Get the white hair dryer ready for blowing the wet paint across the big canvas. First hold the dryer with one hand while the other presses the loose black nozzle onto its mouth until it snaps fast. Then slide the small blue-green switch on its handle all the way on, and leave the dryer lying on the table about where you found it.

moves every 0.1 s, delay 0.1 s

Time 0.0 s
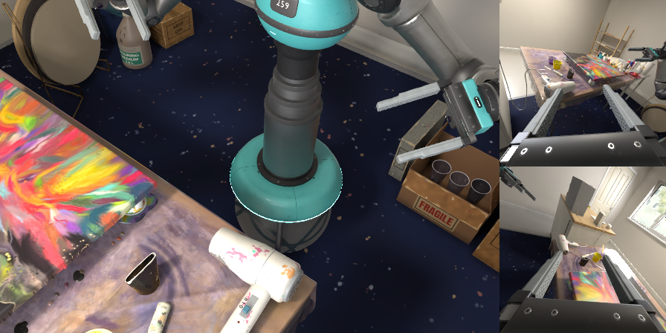C551 R447619419542526413420465451080e438658506 L555633375405523481473461588080e616659441

hold
R501503498 L496502497
R502509496 L490504493
R503517491502501499500 L480509487499500499500
R504526485504503499481 L469514481498500498500
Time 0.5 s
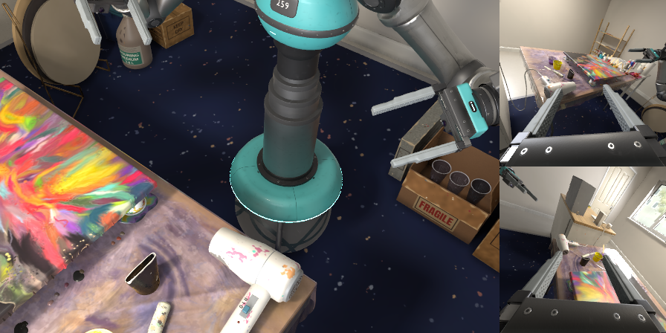C551 R448621417542527413420465451080e439659507 L552634373405523481473461588080e616659440

R505531479505505499500 L462518477496501495500
R506531475506506498500 L460520476495501493500
R506529472508507497500 L460521478493502491500
R505528470509508497500e508506482 L462521480490503488500
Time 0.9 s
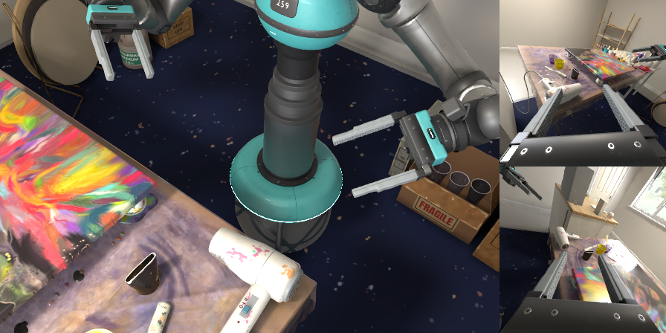C551 R450634407536533413416471454061e443663505 L536642364406530482472469591080e614659431

R505527469509510497500 L466520482489503487500
R505525470509510497500 L471518486489504486500
R504523471509510496500 L475516489489505486500
R504522471509511496500 L479515491489505486500
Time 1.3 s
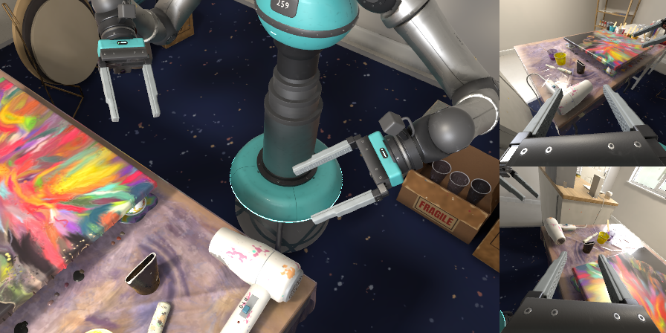C551 R452646394526544414409482464061e446665496 L521651357413545481474490596080e612652418

R504521472509511497500 L482513493490505485500
R504520473509511497500 L484512495490506485500
R503520473508512497500 L486512495490507486500
R503519473508512497500 L488511496491508486500
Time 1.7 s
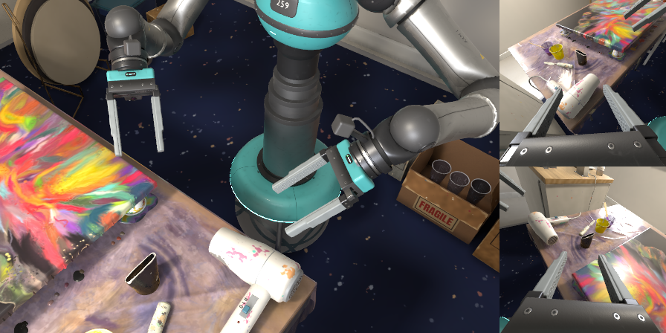C551 R454655381514554417403491478061e450665485 L513657354423561480483510598080e610643406

R503517474507512497500 L489510497492509486500
R504517474507512498500e518498473 L489510498492509486500
R504517475507512498500e518496473 L489510499492509486500
R504516475507513498500e509490477 L490509499493510486500
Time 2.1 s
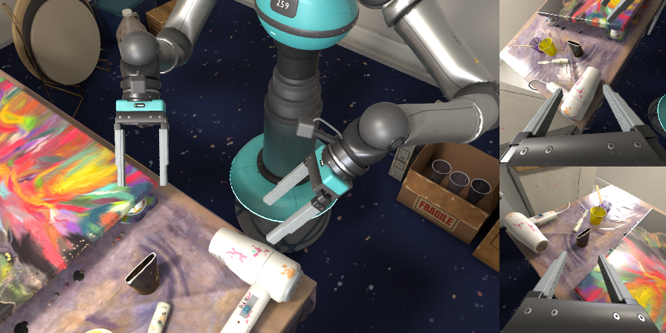C551 R456663369502563422400496495061e457664473 L508661352435573481499525597080e603639398

R503516475506513498500e501484479 L491508499494510486500
R503515475505513498500e499481479 L492509500494510486500
R503514476505513498500e502480477 L493508500494511486500
R502513477505512498500e507480476 L494507500495511486500
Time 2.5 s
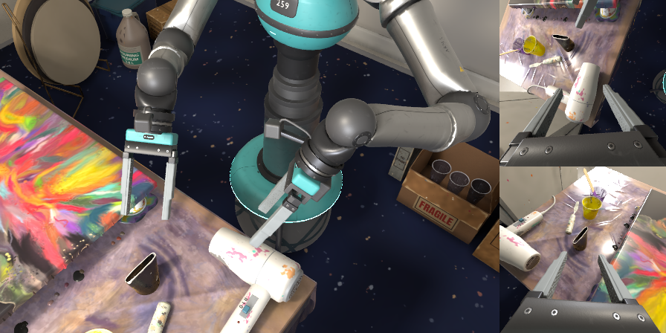C551 R457670358489570429401499515061e459657463 L505665352449584482521532592080e592640392

R502511481504511498500e508482479 L494508500496511486500
R502508487503508499500e506486485 L494507501496511486500
R501505493501504500500e502491492 L495506501497511487500
Re499495497 L496505501497510489500
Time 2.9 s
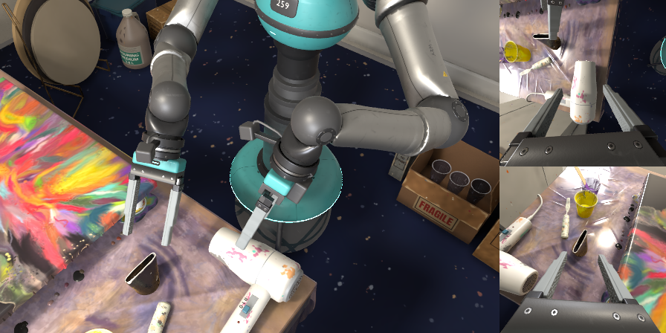C551 R458674351480574436404500529061e462649454 L502668352465592484543531585080e581639387

R500500500500500499500 L498504501498507492500
L499502501499504496500
R500500500500500500500
hold
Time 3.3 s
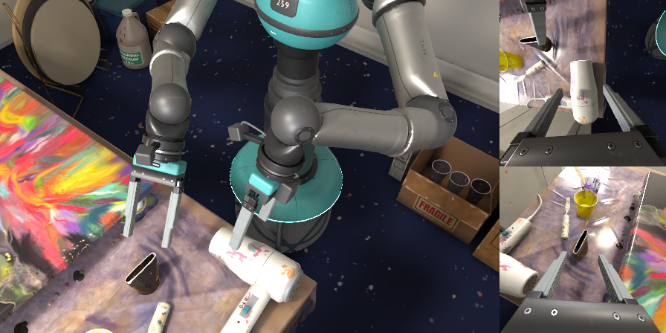C551 R458675350481574436404500529061e461648454 L501670352473595484554528580080e575637385

hold
R501503496e499496497 L498506499500500499500
R501507491e499492494 L497512497
R499515485e501488491 L495520495
R497520480500499500500e505483487 L493527495501499500500
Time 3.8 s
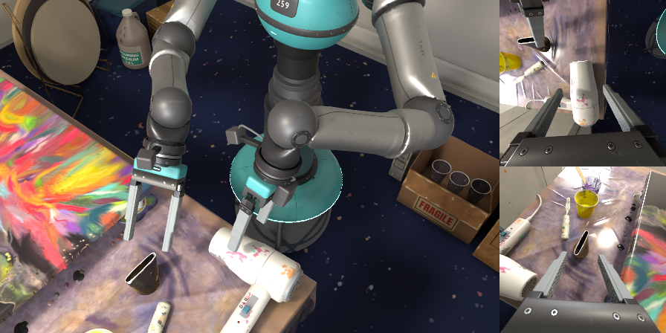C551 R458676348481574436404500529061e461647452 L500672352474595484554528580080e574638385

R495522479e509480484 L492528495
R495521481e513480483 L493525496
R496517486e516484485 L496518498
R497511491e514489489 L497510499
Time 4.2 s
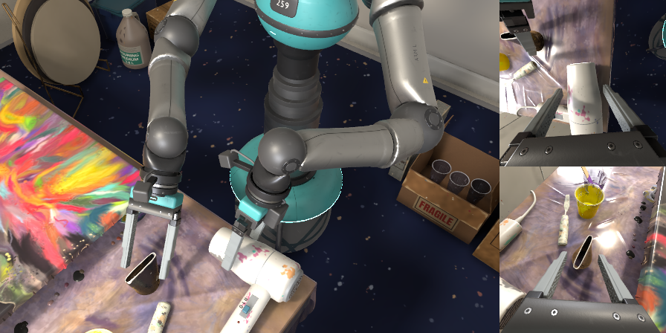C551 R456686340481575436404500528061e465638446 L497684350474596485553527580080e572642387

R498505495e509493494 L499504499
R499502498e503496497
L500500500
hold
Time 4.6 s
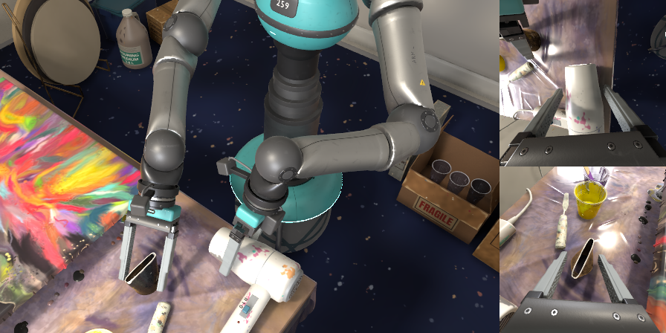C551 R456688337481574436404500528061e469635442 L497687349474595485553527580080e571643387

hold
R500501500500500500460 L500500500500500500460
R500501500500500500460 L500500500500500500460
R501500500500500500460 L500500500500500500460
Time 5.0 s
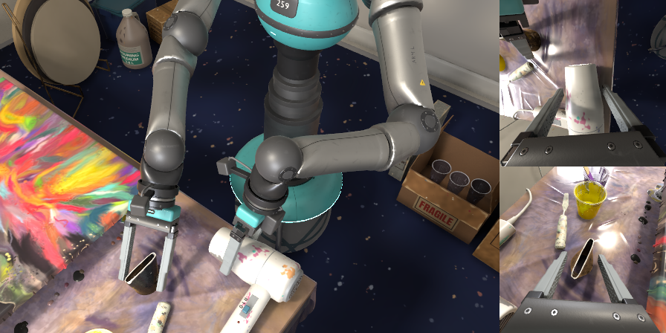C551 R455689337481574436404500528056e469635442 L497687349474595485553527580072e571643387

R500500500500500500460 L500500500500500500460
R500500501500500500460 L500500500500500500490
R500500500500500500490 L500500500500500500490
R500500500500500500490 L500500500500500500490
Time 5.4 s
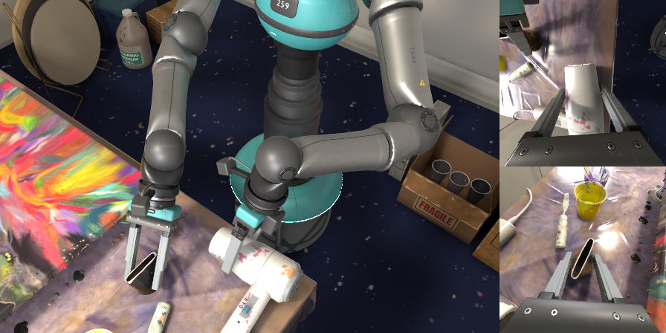C551 R455689337481574436404500528042e469635443 L497687349474595485553527580068e571643387

R500500500500500500490
hold
hold
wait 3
R500494500 L500497500501500502500
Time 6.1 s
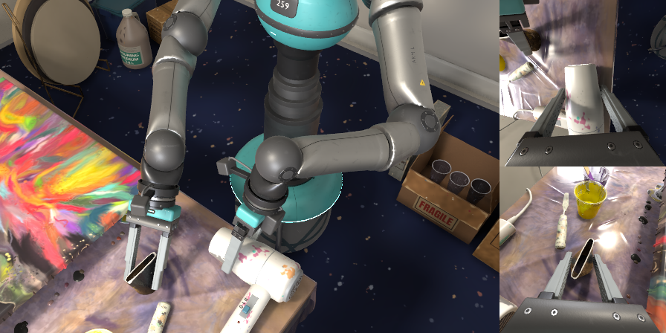C551 R455689337481574436404500528042e469635443 L497687349474595485553527580067e571643387

R501487500 L500494500503500505500
R502477500e487491503 L499489500506500510500
R503469501499499499500 L498485501508499513500
R504465503498498497500 L498482501509499515500
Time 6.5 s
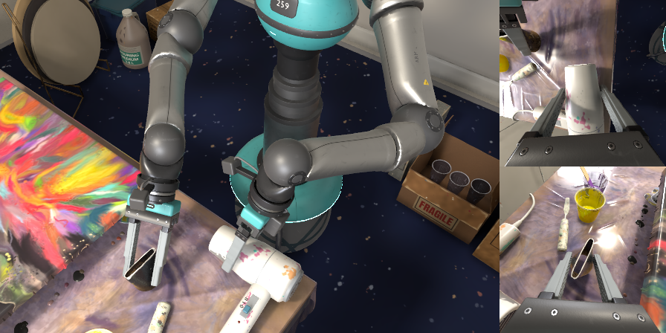C551 R456683337481574436404500528042e466633443 L496685349467594490551527582068e574643388

R506464504498497497500 L499481501509500515500
R509463504497497497500 L499482500509500515500
R511464505497497496500 L499483500509499515500
R513465506497497496500 L499484501510499515500
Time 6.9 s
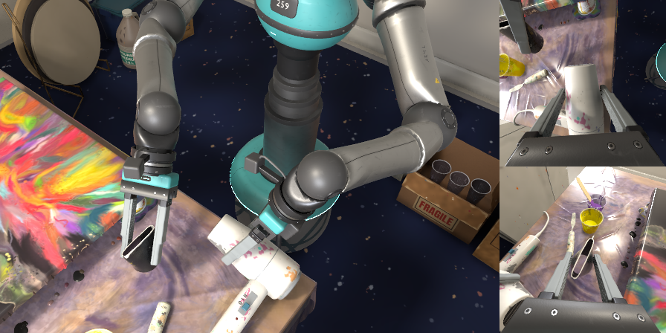C551 R459667339486573433403505525042e458630446 L496677350446584503544525586067e579643389

R515466507497497496500 L499485501510500515500
R518467508497496496500 L499486500509500516500
R519468509497496496500 L499486501509500516500
R523471510496496495500 L499488501509500515500
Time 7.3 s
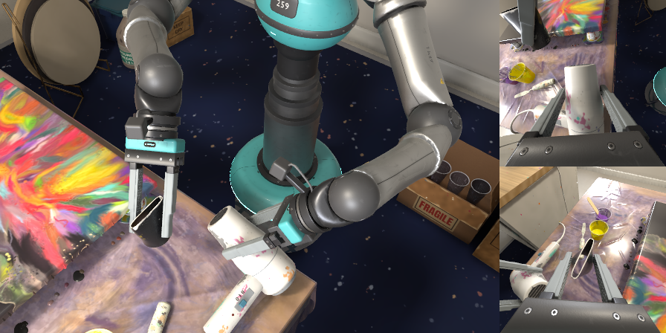C551 R465652342494570429403512519042e452627448 L495671350428567514537521590067e582646391

R525474511496496495500 L499489501509500515500
R528478511496495494500 L499490501510500516500
R530482511495494493500 L499491501510500516500
R530492509495494494500 L499492501509500515500
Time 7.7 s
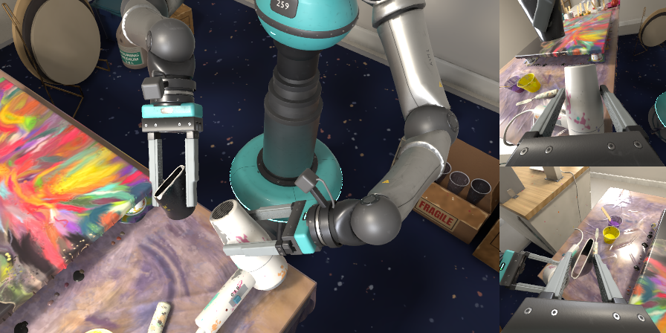C551 R476641347504566425403520512042e450626450 L495666350414546522532516593067e582649393

R528501507495495494500 L499493501508500514500
R523508504496496495500 L500496501506500511500
R515511501 L500497502504501507500
R508509500499499499500 L499498502502501504500
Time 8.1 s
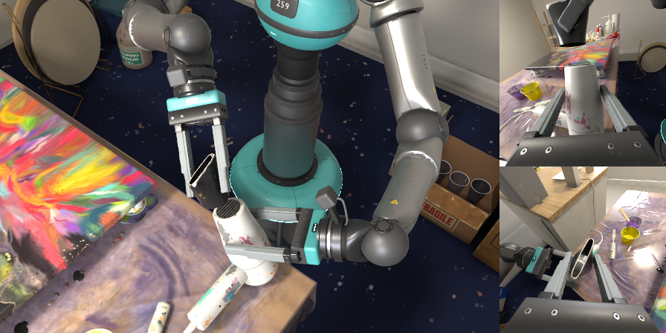C551 R488640350516559421404529503042e449632452 L495664350406525525528510595067e580654396

R504504500 L499498501
hold
R500501500
hold
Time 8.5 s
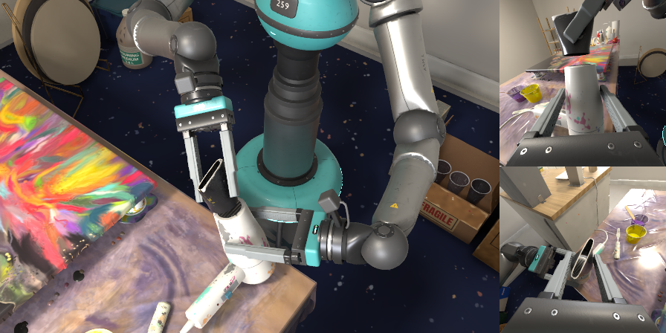C551 R491642350517558421405530502042e450634453 L495664350406521525528509596067e579654396

hold
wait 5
R501501501
R502503501501500500500
R503504501
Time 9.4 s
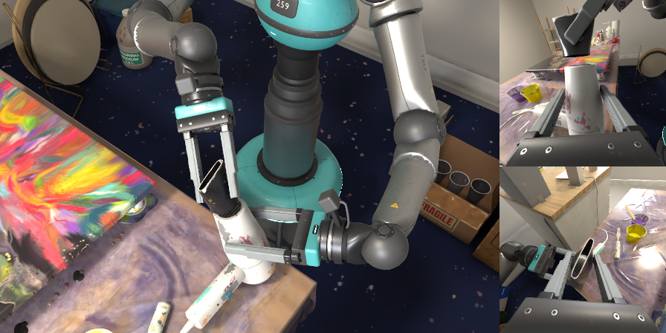C551 R491643350517559421405530502042e450634453 L495664350406521525528509596067e579654396

R503504501
R503505501501500501500
R502504501
R502504500
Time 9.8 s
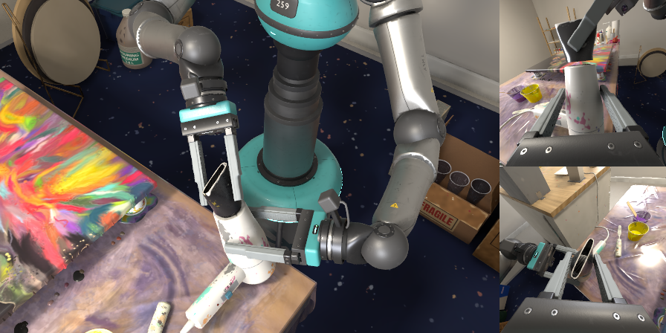C551 R492645350517560422404529502042e451634452 L495664350406521525528509596067e579654396

R501505500
R501505499
R502506499
R502507499 L499497502
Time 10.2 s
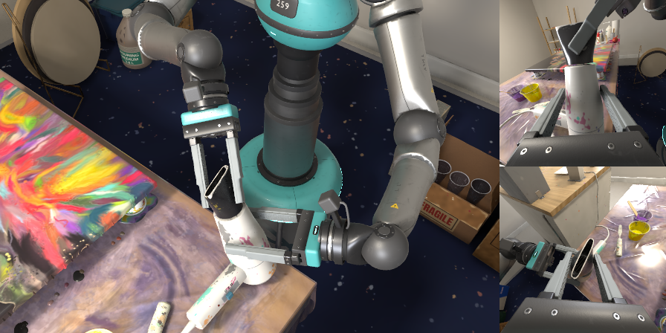C551 R493647350517560421404530502042e451635452 L495664350406522525528509596067e579654396

R502508499
R502509499
R503511499
R503513499
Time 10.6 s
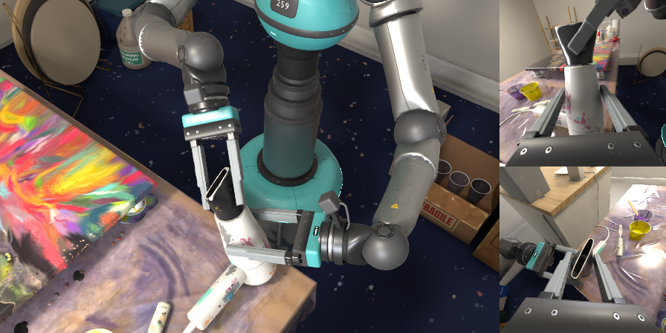C551 R493647350517559421405530502042e452636452 L495665350406522525527509596067e580654396

R504515498
R504517498
R504519498
R504521498
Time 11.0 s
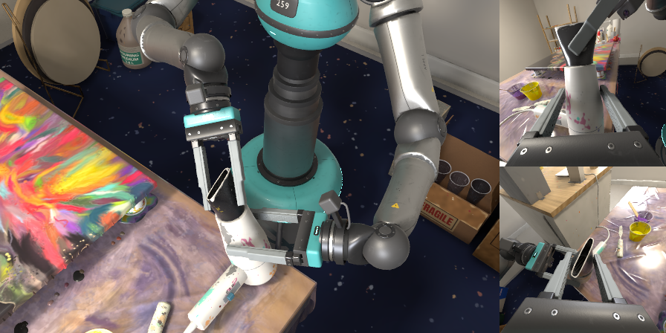C551 R493647349516558420404529502042e452636452 L495665350406523524527509596067e580654396

R505523498
R505525498
R506527497
R500501499500500500500 L500500499500500500500
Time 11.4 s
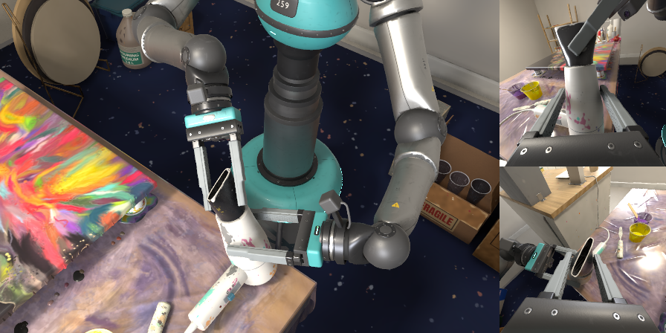C551 R494647349516557419404529502042e452637453 L495665349406523524526509596067e580654396

hold
hold
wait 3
R499498501
R498495501
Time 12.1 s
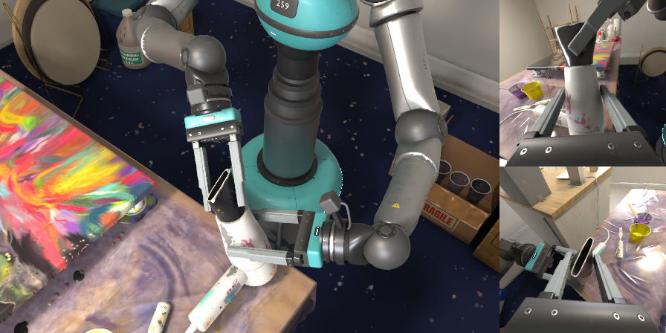C551 R494647349516556419404529502042e452637453 L495665349406523524526509596067e580654396

hold
hold
hold
R500500500500500500500
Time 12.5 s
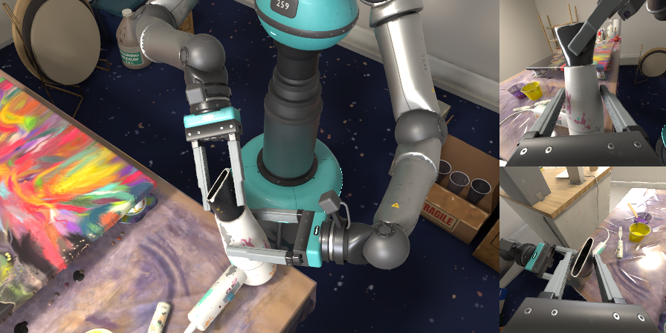C551 R493647349516557419404529502042e452637453 L495665349406523524526509596067e580654396

hold
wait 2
R500499501500500500513
hold
hold
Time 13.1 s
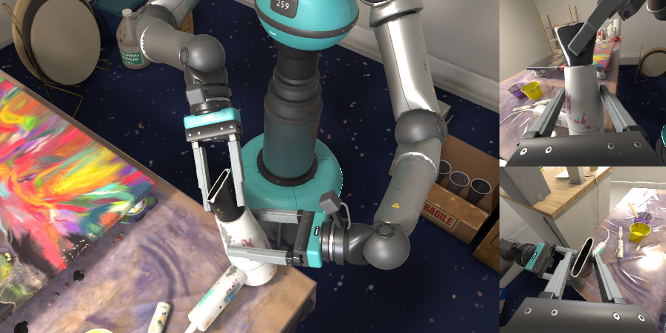C551 R493647349516557419404530502042e452637453 L495665349406523524526509596067e580654396

hold
R499497500500500500509
R497489501
R494480503 L500500500499501499500
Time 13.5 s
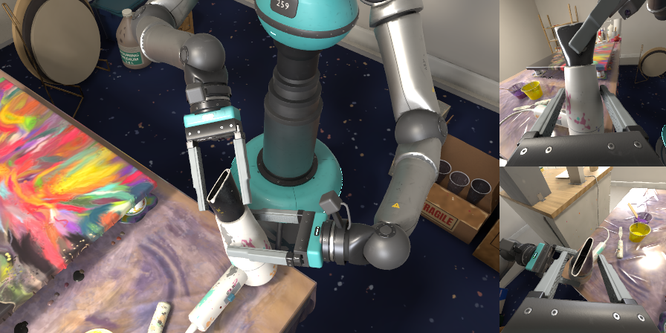C551 R493647349516557419404530502064e452637453 L495665349406523524526509596067e580654396

R491470505 L500500500498501498500
R491467508 L500501500497500496500
R494472512500499501500 L500501500495500492500
R497482515500498502500 L500503500493500488500
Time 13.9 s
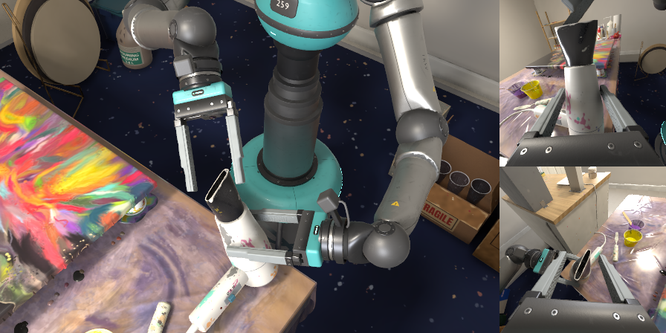C551 R490635351516557419404529502064e449631452 L495665349407527523527510596067e581653396

R500493518500497503500 L500504499491500486500
R503502521500496503460 L500504500490501485500
R504508521501496503460 L499505500490501485500
R504510520501495503460 L499506500491500485500
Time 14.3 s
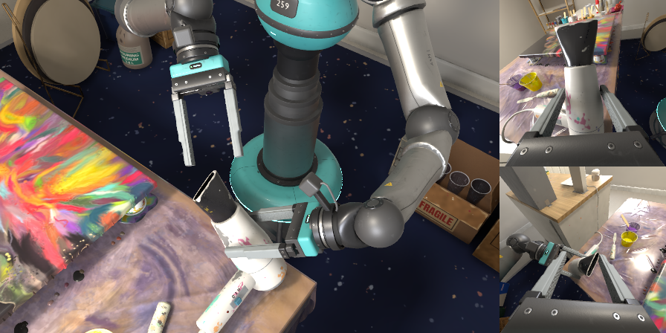C551 R490631359517557420403526497061e445629456 L495667349415549519530516594067e583649393

R504512520501495503460 L499507500491500485500
R503514518501496503460 L499508499490500485500
R503516516500496503466 L499509499490501485500
R503519514500495504500 L500511500490501485500
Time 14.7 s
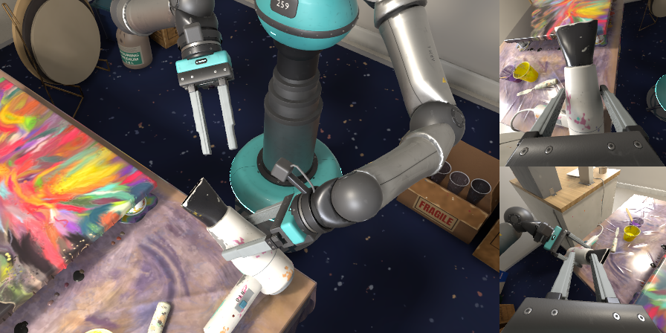C551 R491636368520559422403521491025e441633461 L495671349429570510534521592067e583644390

R502520512501495504500 L500511500490500485500
R502521511501496503500 L500512500490500484500
R502522509501496503500 L500513499491500484500
R501522506501496503500 L500513499491500484500
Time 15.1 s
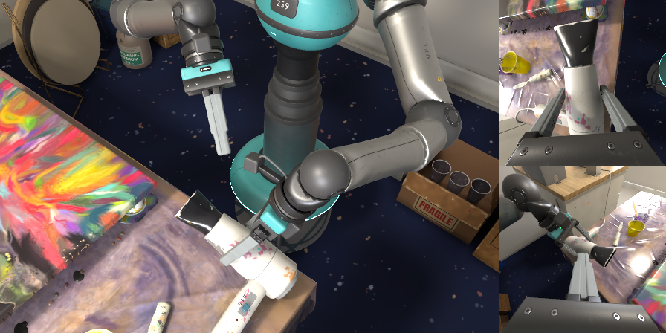C551 R492645374522561424402516485000e439637466 L495677349448586499540526588067e579642388

R501522505500496503500 L500514500491500485500
R501523504500497502500 L500513500491501486500
R500522503500497502500 L500512500493501488500
R500519501500497502500 L500509499495500491500
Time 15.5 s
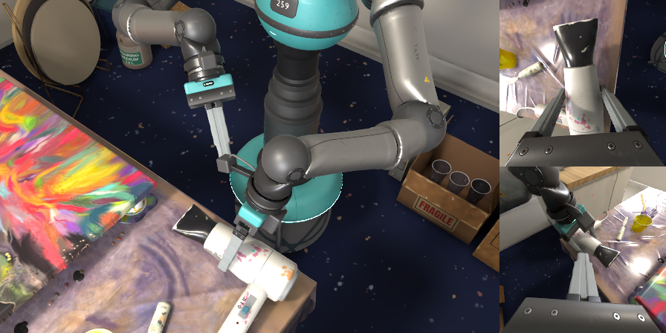C551 R493655376524562425403512479000e439642470 L494683349470594487547527584067e572641386

R500512501 L500506500496500495500
R500507501501499501500 L500505500498500497513
hold
R500501500500500500500
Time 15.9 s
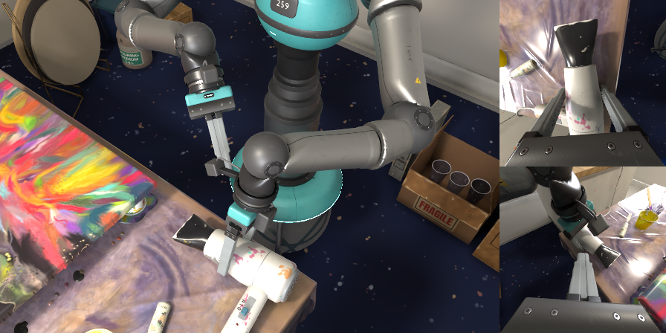C551 R493661377525563426403510476000e439644472 L494686348479596481549527583070e568641386

hold
L501498501
L502491502
R502501498 L504481502
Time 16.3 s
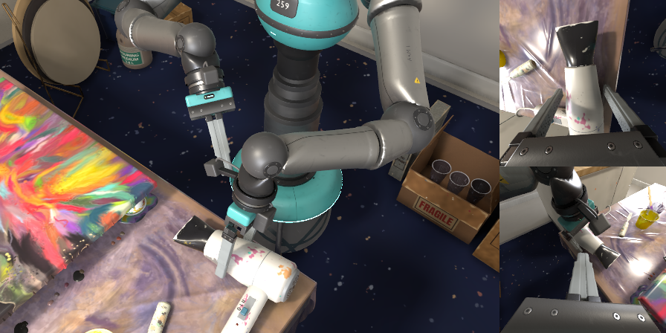C551 R493661377525563426403510476000e439644472 L495686348479596481549527583080e568641386

R506503494 L505469501499499500500
R512508488 L506461496498499500460
R519513481 L506460486497500501460e498486494
R525517476 L504466474496500501460
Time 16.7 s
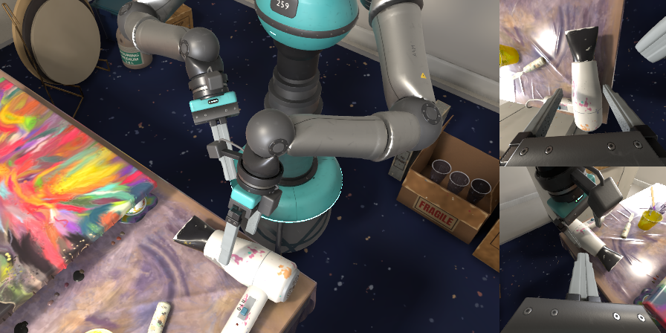C551 R495663374525563426403510476000e441645469 L497674348479596479548529583076e569636384

R527519473 L501477462495499500460
R527519472 L499490456495499500460
R525518474 L498504455495499501460
R521514479 L499515458495499501460
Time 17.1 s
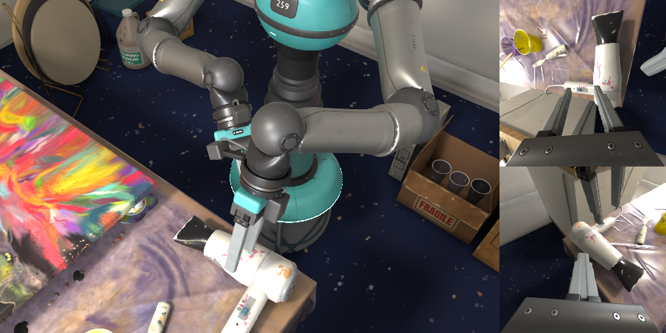C551 R507671362525563426403510476000e453648459 L497663333479594473548534581040e565630382

R514510487 L499524467495500501500
R507505493 L499527478495500501500
R503502497 L499522488
L499512495
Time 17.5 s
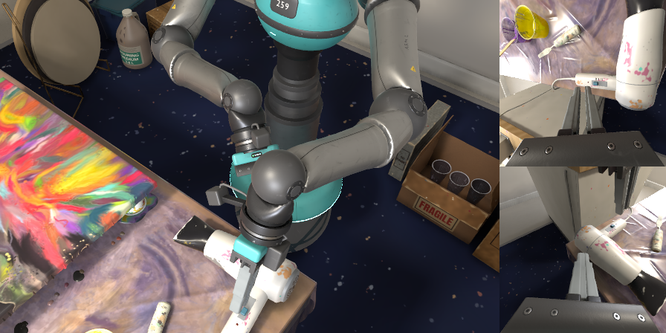C551 R514675355524563426403510476000e460649454 L497672319477592467547540579004e560631382

L500505499
hold
hold
R501502498 L500503500499500500500
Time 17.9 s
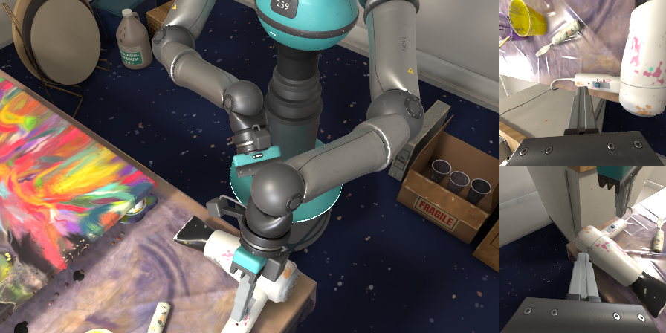C551 R514675355525563426403510476000e461649454 L497675317477591466546541579000e560632382

R503505496 L500505500
R505509493 L499508500
R506512490501501500500 L499511500
R506511490 L500512500
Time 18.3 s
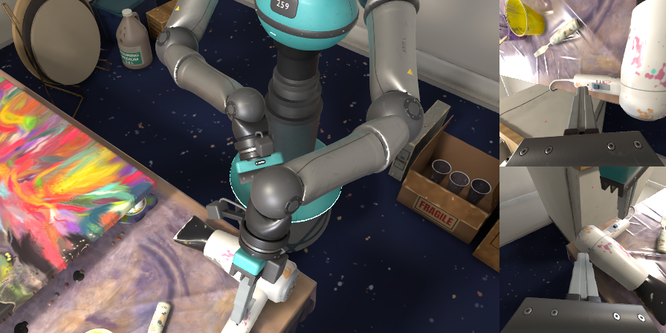C551 R515678353524563426403510477000e462649453 L497678317477591465546542578000e560633383

R505509491 L500510500
R503506493 L500507501
R501504496 L500505501
R500502498 L502503503
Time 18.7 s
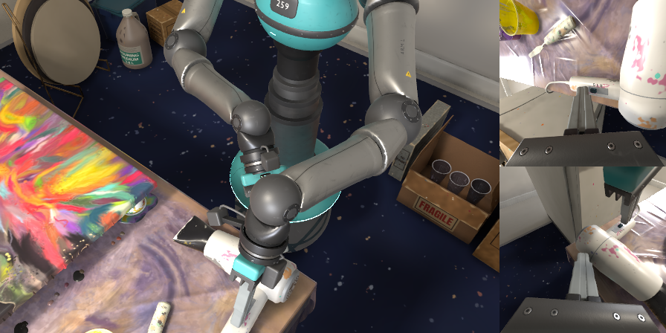C551 R517682349524563427403510477000e467649451 L497682317477591465546542578000e560635383

L503501505
L504500506
L505500509
L506500511
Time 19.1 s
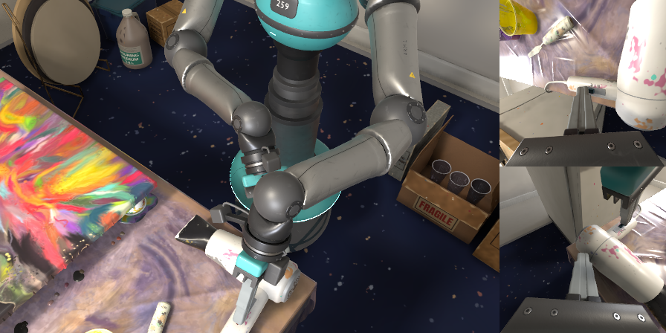C551 R518682349524563427403511477000e467649451 L498682319477591464546542578000e562635383

L506499509
L506501510
L505500509
L505501509
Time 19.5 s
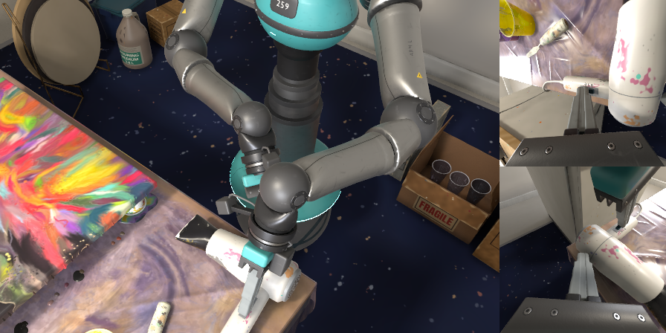C551 R518682350525564427403511477000e467649451 L500681322477590464546543578000e567636384

L504502508
hold
hold
hold
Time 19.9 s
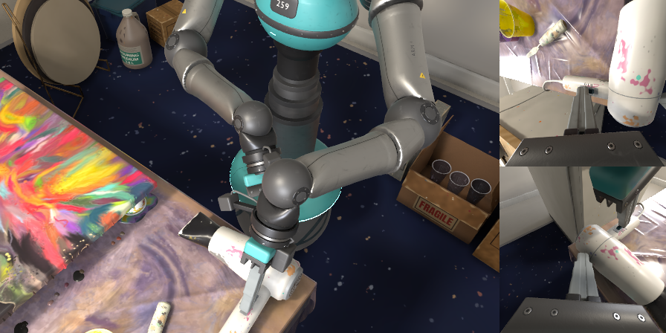C551 R519682350525564427404511476000e467650451 L500681323476590463546544577000e568637384

hold
L502502504
R494498496 L501501502
R492494501 L499499499
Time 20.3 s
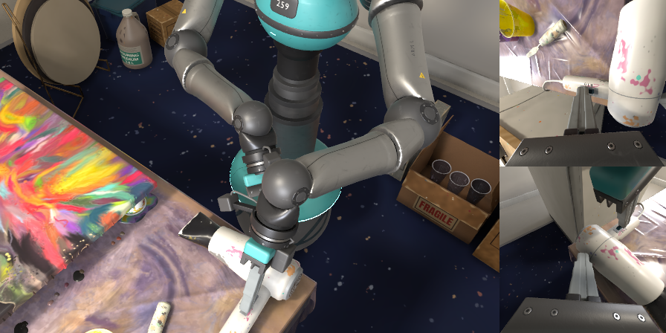C551 R519682350525564427404511476000e467650451 L500681323476590464546543578000e568637384

R490488508499502501540 L498494497501500499540
R488477517499501500540e479495508 L498481496501500499540
R487467524499500500540 L501469495501500500540
R484461525500500500540 L508459496500500500540
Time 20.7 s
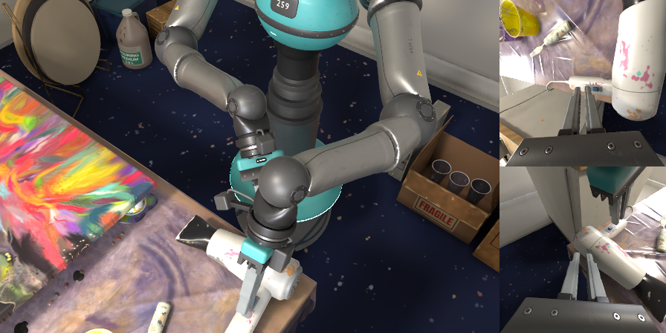C551 R514675355524563426403511477017e462649453 L499676321477591465546542578012e566634383

R484459523500500500540 L515454497500500500540e506483495
R486464519500500500540 L519455497500500500540e508484496
R489473514500500500540 L520460498500500500540
R495484507501500500532 L515471498500500500537
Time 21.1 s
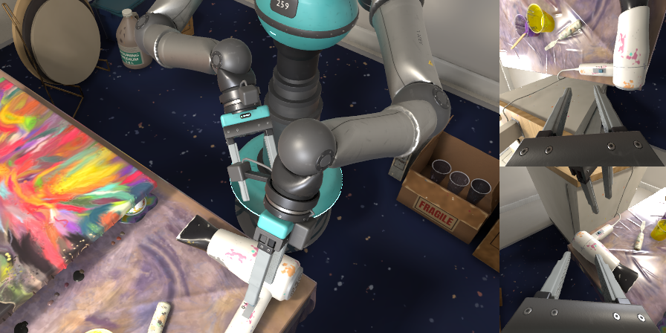C551 R508659365524563426403510477053e452644457 L506656320477591465546542578048e568627381

R498493502 L509482499
R499499501 L504493499
hold
hold
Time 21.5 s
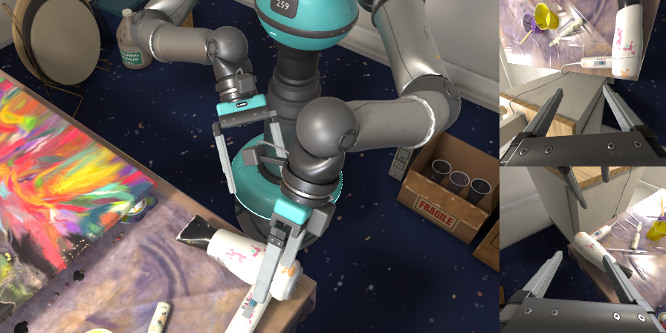C551 R507656366524564427403510477080e450642457 L510649320477591465546542578080e570623380

hold
L500500500
hold
hold
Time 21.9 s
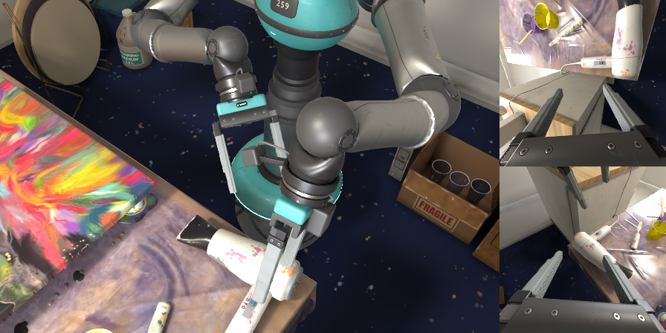C551 R507656366524564427403510477080e450642457 L510650320477591465546542578080e570623380

hold
hold
hold
hold
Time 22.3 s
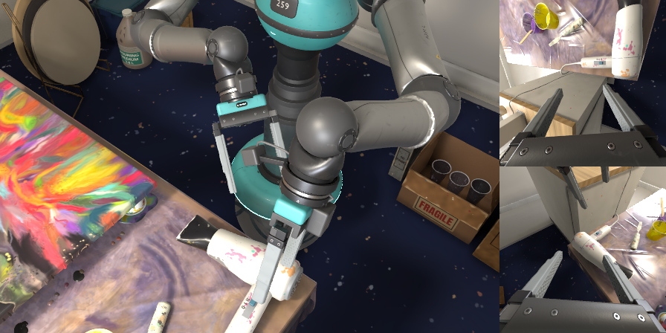C551 R507656366524564427403510477080e450642457 L510650320477591465546542578080e570623380

hold
hold
hold
hold
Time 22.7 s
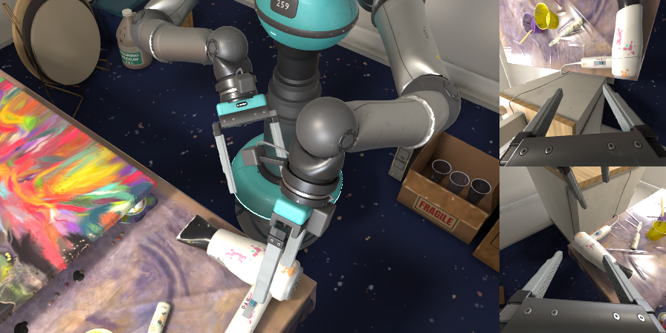C551 R507656366524564427403510477080e450642457 L510650320477591465546542578080e570623380

hold
hold
hold
hold
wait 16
done
